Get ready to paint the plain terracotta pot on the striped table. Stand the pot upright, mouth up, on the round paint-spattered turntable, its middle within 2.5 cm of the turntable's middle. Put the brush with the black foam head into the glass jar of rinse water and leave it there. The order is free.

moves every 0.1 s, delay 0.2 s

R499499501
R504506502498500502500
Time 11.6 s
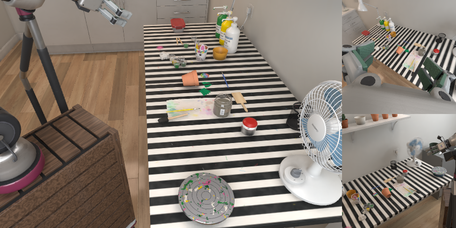C541 R458566453561551561548537421112

R511516503495501504494
R520529505491501508500
R526539506489501511483
R528544507487501512500
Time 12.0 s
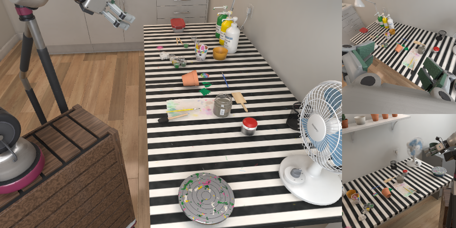C541 R463572454558559557545535418108

R529545507487501512489
R529545506487501513500
R529545507487501513488
R528545507488501513500
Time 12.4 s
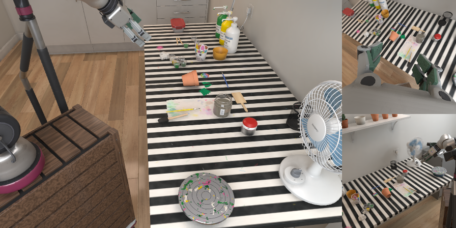C541 R473589456547575547540529413084

R528545506488501513488
R528545505488501514500
R527545506488501514488
R527545506489501513500
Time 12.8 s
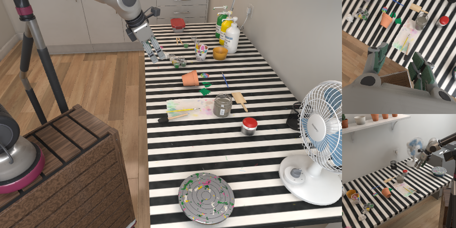C541 R487611459529591530534520408063

R527545506489500513489
R527545505490500514500
R526545505490501514494
R525546505490501514500
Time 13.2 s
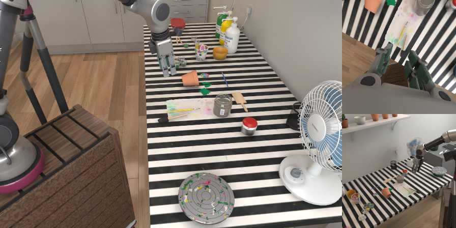C541 R499630461510598515530512405042

R524546505490500514500
R523547505491500514500
R521548504491501514500
R516543503492501513500
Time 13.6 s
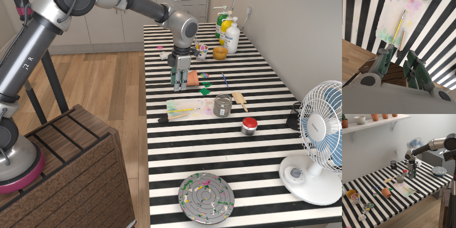C541 R510650463489599501528505404036

R509534501494500510500
R503520501497500506500
hold
R499500500
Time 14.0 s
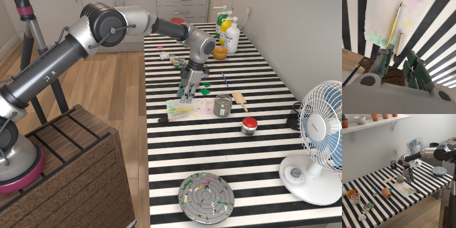C541 R514664464474596493527500404036

hold
hold
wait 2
R498496500
hold
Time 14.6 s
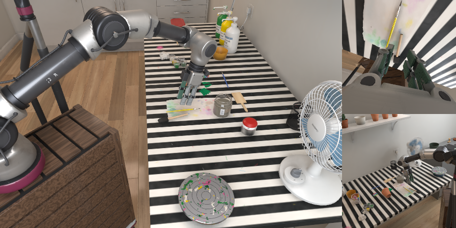C541 R515666464473596493527500404036

hold
hold
R496509500500500500485
R493521500
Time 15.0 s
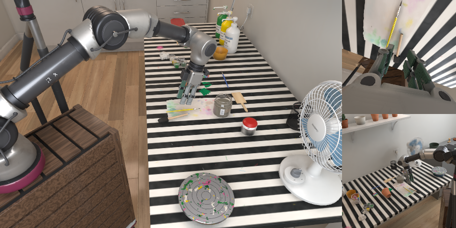C541 R514665464473596493527500404036

R491531499500499500500
R491533499
R492530498
R494524498
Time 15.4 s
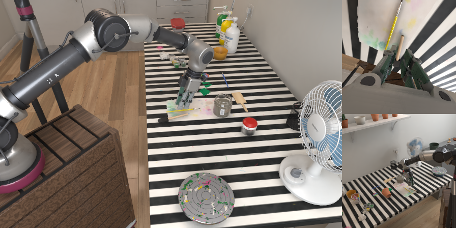C541 R512677464473596492527500404021

R495516498
R496510500
R498504500
hold
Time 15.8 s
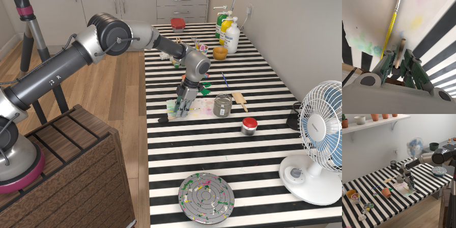C541 R510685463473596493527500404021

R499499499
R498499500500499499479
hold
R499498500500500500500
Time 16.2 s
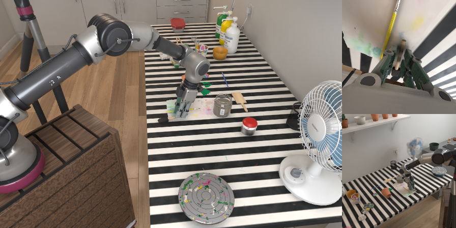C541 R510686463473596493527500404021

hold
hold
hold
hold
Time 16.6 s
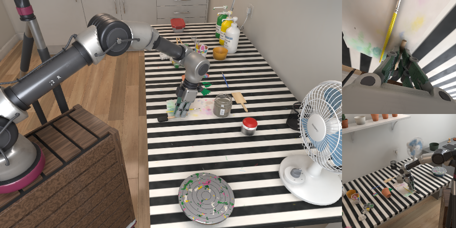C541 R510686463473596493528500404009

hold
R500484500501499498500
R503470502502498495500
R509458504504497490500
R515457506506495486500
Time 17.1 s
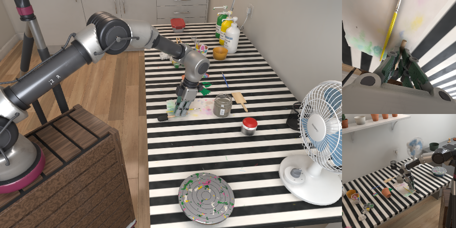C541 R510682463475597493529501404009

R521456509506494483500
R525460511506494481500
R529464513506494481500
R532466514505493481500
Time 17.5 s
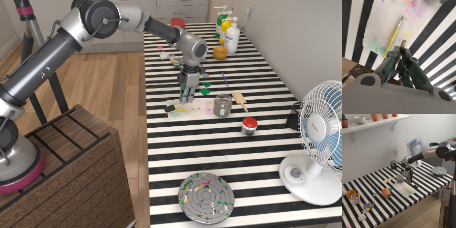C541 R519664467499600500536501407009

R534469515504493481500
R536471516504494480500
R538474516504494480500
R538475517504494480500
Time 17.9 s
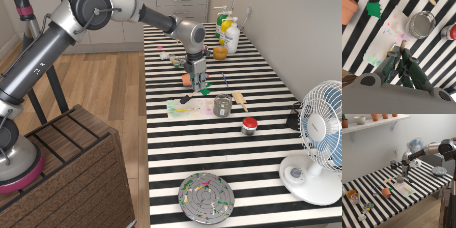C541 R532652472521598507544497410009

R539476517503494480500
R540478517502494480500
R541481517502495479500
R540486517502495480500
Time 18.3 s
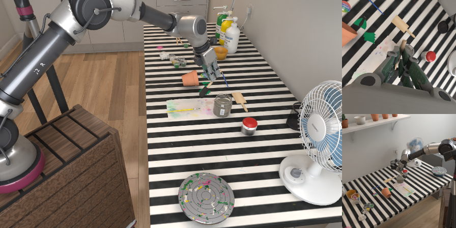C541 R550642479548587514550486414009

R532496514501496483500
R522507510501497487500
R510507506
hold
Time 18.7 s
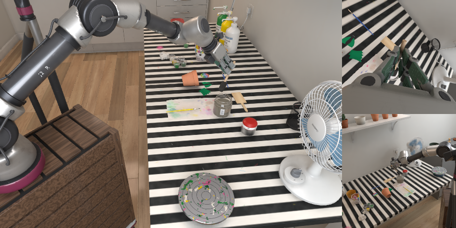C541 R563639484564575517550476417009

hold
hold
hold
hold
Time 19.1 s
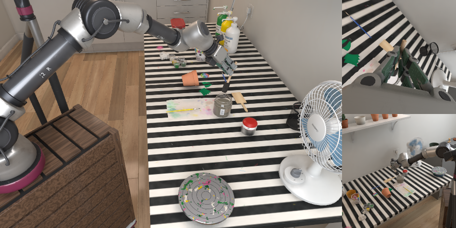C541 R565641485567572518550475417009

R498499499
hold
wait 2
R498506496
R497514492
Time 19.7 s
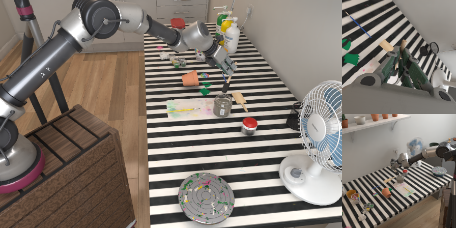C541 R565641485567572518550475417009

R496522489499500499500
R494525488
R493526488
R492523489500499500500
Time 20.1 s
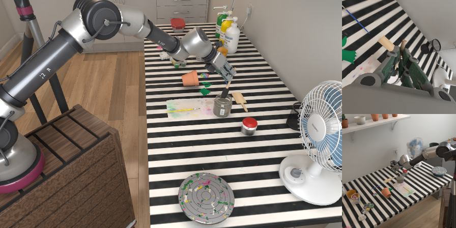C541 R564650481568572517549473417009

R493519490
R493516492
R495512493
R496507496
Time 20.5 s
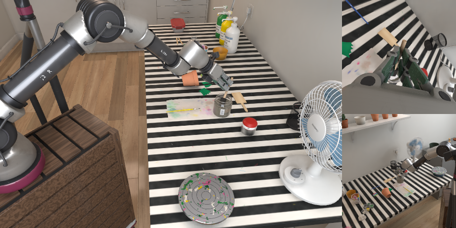C541 R562658478568571517549473417009

R498503498
hold
hold
hold
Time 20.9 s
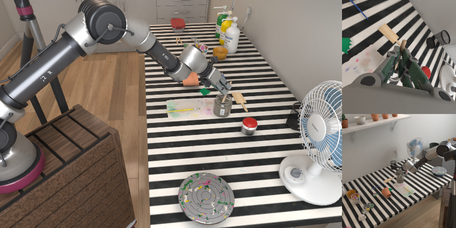C541 R561661476568572517550473417009

hold
hold
R499497500
hold
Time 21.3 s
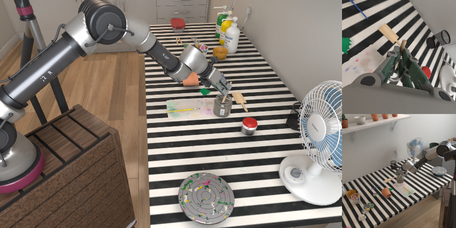C541 R561661476568572517550473417009

hold
hold
R499498500500500500536
hold
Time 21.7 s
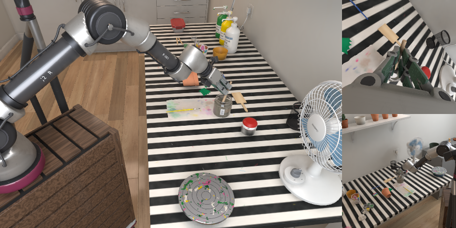C541 R561661476568572517550473417009

hold
hold
hold
hold
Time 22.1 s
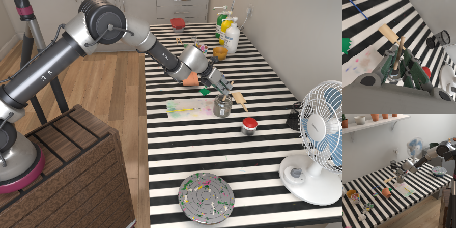C541 R561661476568572517550473417041

R496495499
R491490498
R486482496500500499508
R482476495
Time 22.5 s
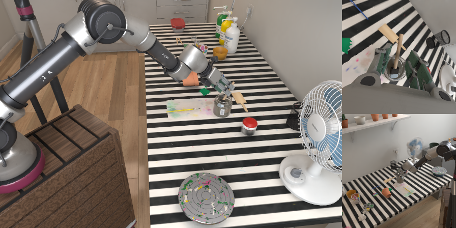C541 R560660476568572517550473417046

R479469494500500500540
R478465494500500501540
R481466495500500501540
R486472497500500500526
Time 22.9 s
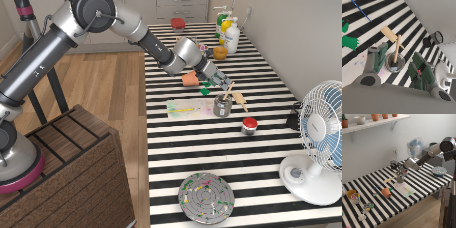C541 R552648474568571518550473417086

R492482498
R496492498
R498497499
hold
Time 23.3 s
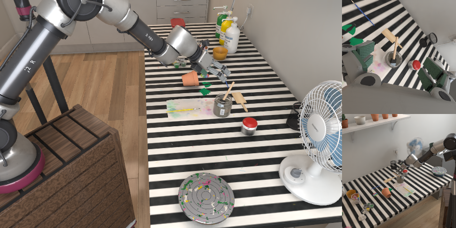C541 R549640473568571518550473417112

hold
R499498501
R500497506502499500500
R501496515506499500500
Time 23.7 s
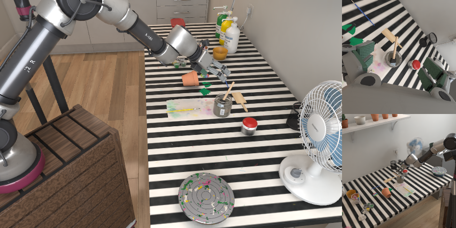C541 R549640473568571518550473417112

R503495526510499501500
R503494537514498502500
R503493546517497504500
R500494551519496506500
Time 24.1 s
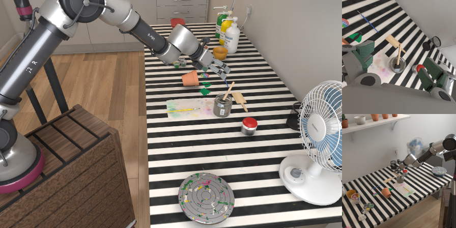C541 R551639483567569528551485415112

R496495555520496509500
R490498555520496513500
R486502553518495516500
R482507546515496520500
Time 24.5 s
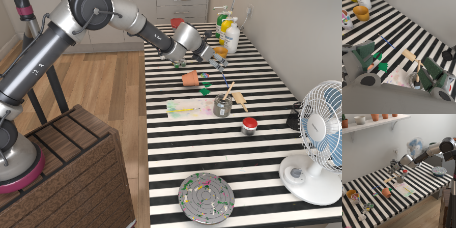C541 R549639505557566549555514418112

R477513538511497523500
R474517530507498524500
R475522519503499524500
R476525509499501523500
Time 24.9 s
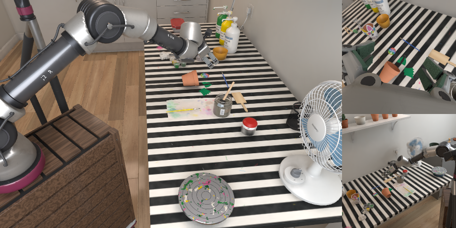C541 R542643520538570561550540423112

R478526501495503521500
R481525496493505519500
R485523492492506517500
R489519489492506513500
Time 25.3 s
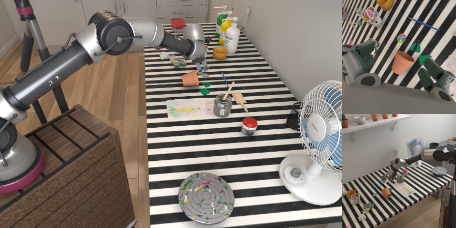C541 R533654524517580558533551421112

R492514489493506510500
R494510492494504507500
R496505496
R498501498498501501500
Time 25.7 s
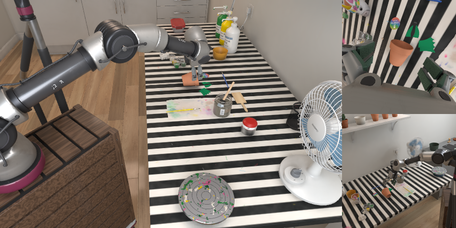C541 R529662520507587549517547414112

hold
R498498500500500500500
hold
R499501501
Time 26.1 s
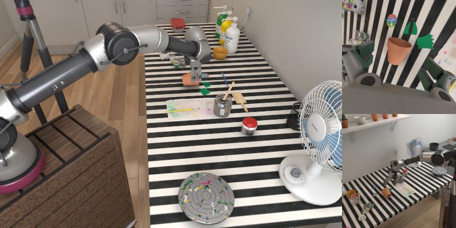C541 R529663519506588547515546412112

R499510506501500500500
R499522512503499500500
R499530516504499500500
R500531517504499500500
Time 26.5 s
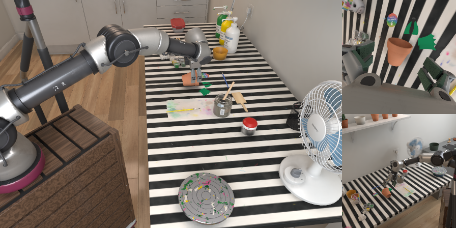C541 R529666521506588548515547413112

R500527516
R500521513502500499500
R499514510
R499509506
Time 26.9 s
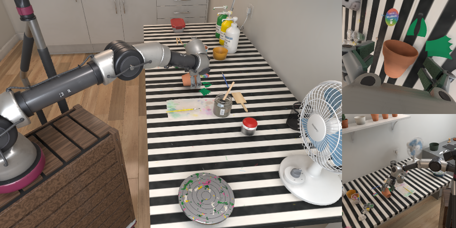C541 R529680528505586552516550415112

R499503503
hold
hold
R499498500500500500460
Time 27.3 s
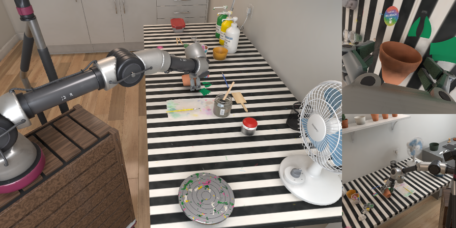C541 R530683530505585552516551415112

R499498500500500500460
R499499499500500500460
hold
hold
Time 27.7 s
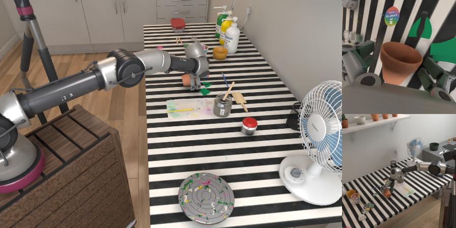C541 R530682530505585552516551415112

R498498500500500500460
R498499499500500500490
R498499500500500500490
R498499500500500500490
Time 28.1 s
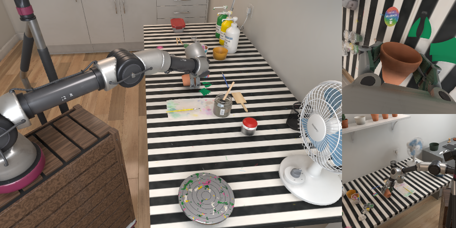C541 R530682530505585552516551415083

hold
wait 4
R499485499500499500500
R499470498501498500500
R499453493503496499500
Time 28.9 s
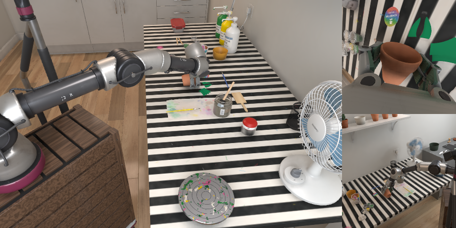C541 R530682530505585552516551415083

R498446487504494498500
R498443480504492498500
R497448473504491498500
R498454465505491497500
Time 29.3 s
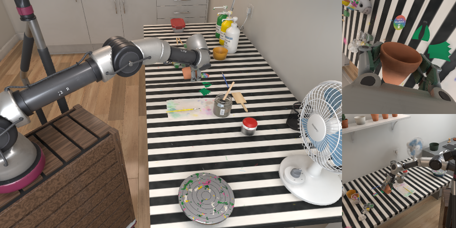C541 R530664527504583556523554419083

R498460459506492497500
R498469453506492497500
R498477449506492496500
R498482446507493495500
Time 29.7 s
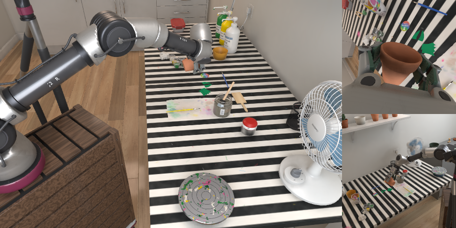C541 R529648514501579561533558425083

R498486444507493495500
R498489444507493495500
R498491444506493494500
R498493444507494493500
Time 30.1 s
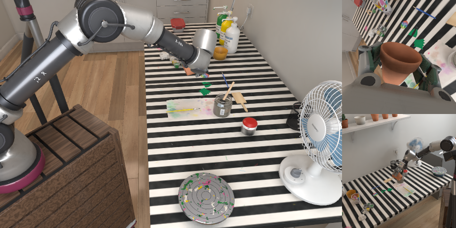C541 R529641489499572570546562437083

R498494444507494493500
R498495444507494493500
R499496444507495492500
R499497444508495491500
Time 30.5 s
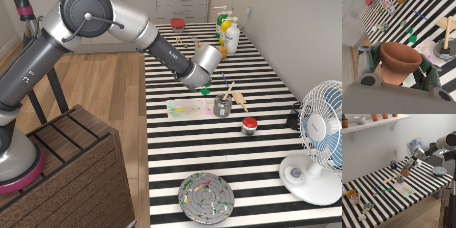C541 R528638466500564576558563448083

R499497444508495491500
R499498444507496491500
R499498444507496490500
R498499444507496489500
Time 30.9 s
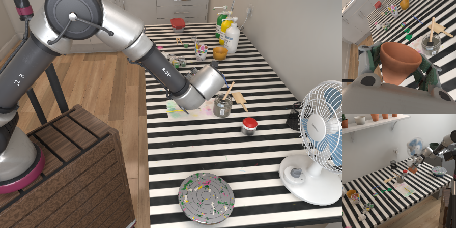C541 R527637446502557582568560457083

R499499443508497489500
R499499443508497489500
R499499443507498488500
R499500444507498488500
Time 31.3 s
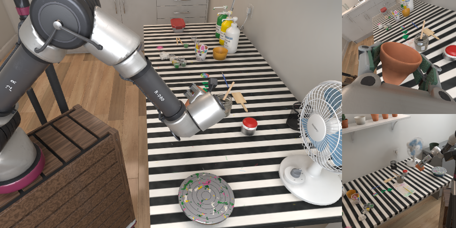C541 R527637423506547588578552466083

R500501444507499487500
R500502444507499487500
R499502444507499487500
R499504444507500486500
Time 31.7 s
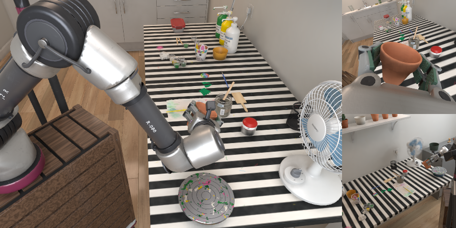C541 R526638396513536593588538473083

R500506444506501485500
R500510445506501485500
R500515446506501485500
R500523450506502485500
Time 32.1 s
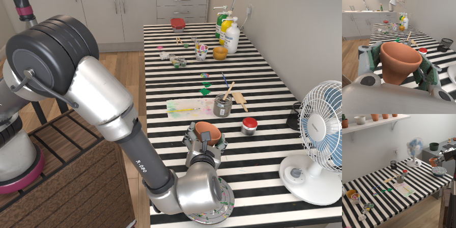C541 R526640373519524595594522475083

R500530457505503486500
R499531472503503489500
R499526486502502493500
R500515496
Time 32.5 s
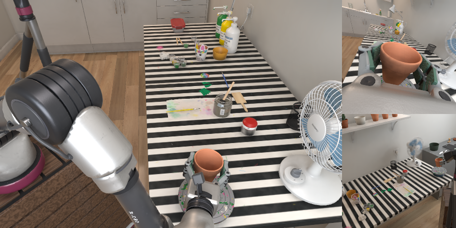C541 R526649355525514596596505474083

hold
hold
R499498501
hold
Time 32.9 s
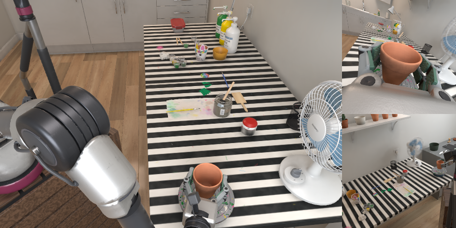C541 R526657352527510596596500472083

hold
hold
R500499501
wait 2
R499498501
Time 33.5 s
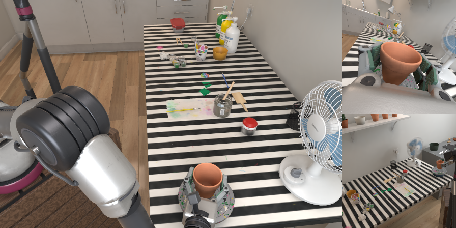C541 R526657352527511596596500473083

hold
R500501500
R501507499
R501512499
R501514500
R500513501
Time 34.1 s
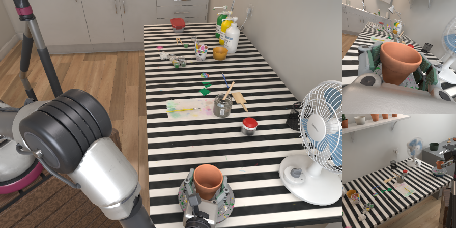C541 R526660351527510596596500473083

R500509501
R500505500
hold
hold
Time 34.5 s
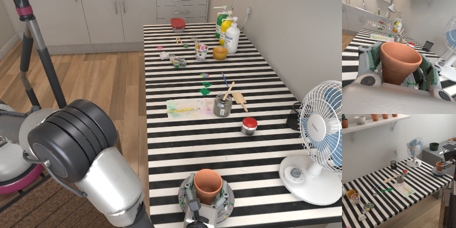C541 R527664352527510596596500473083

hold
R499499501500500500528
hold
hold
hold
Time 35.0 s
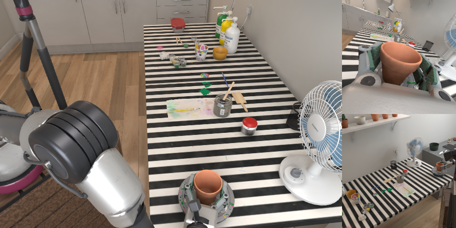C541 R527665351527510596596500472084

R499498500
hold
R498497496
R496496489
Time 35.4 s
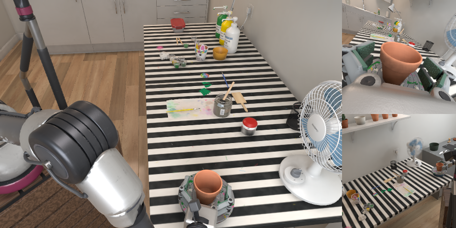C541 R527665351527510596596500473112

R493493477
R490488466
R490485464
R492484471
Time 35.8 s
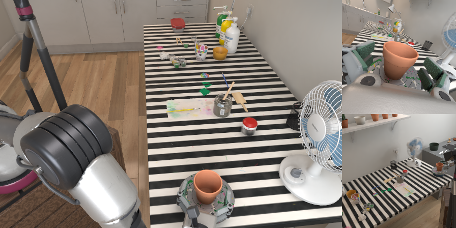C541 R525663345527510596596500472112

R494487483
hold
hold
hold
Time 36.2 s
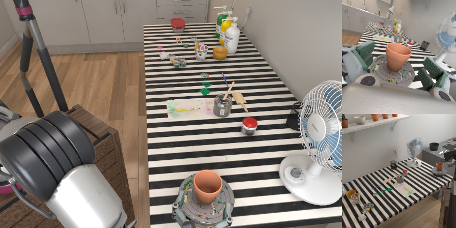C541 R522658334527511596596500472112

hold
hold
R500498500
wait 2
R499499501
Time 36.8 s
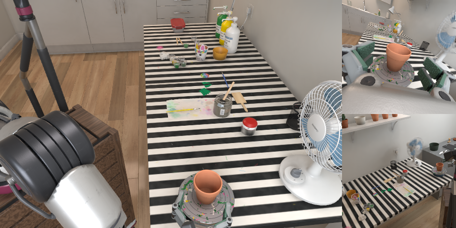C541 R522658334527510596596500473112

hold
hold
hold
hold
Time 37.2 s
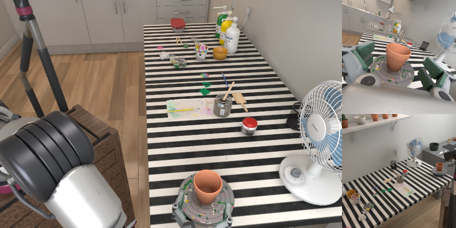C541 R522658334527510596596500473112

hold
hold
hold
hold
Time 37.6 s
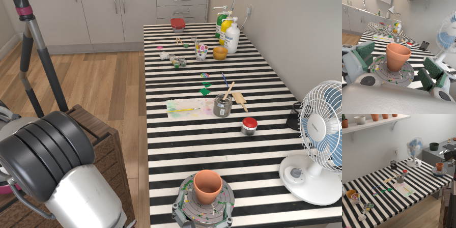C541 R522658334527510596596500473112

done
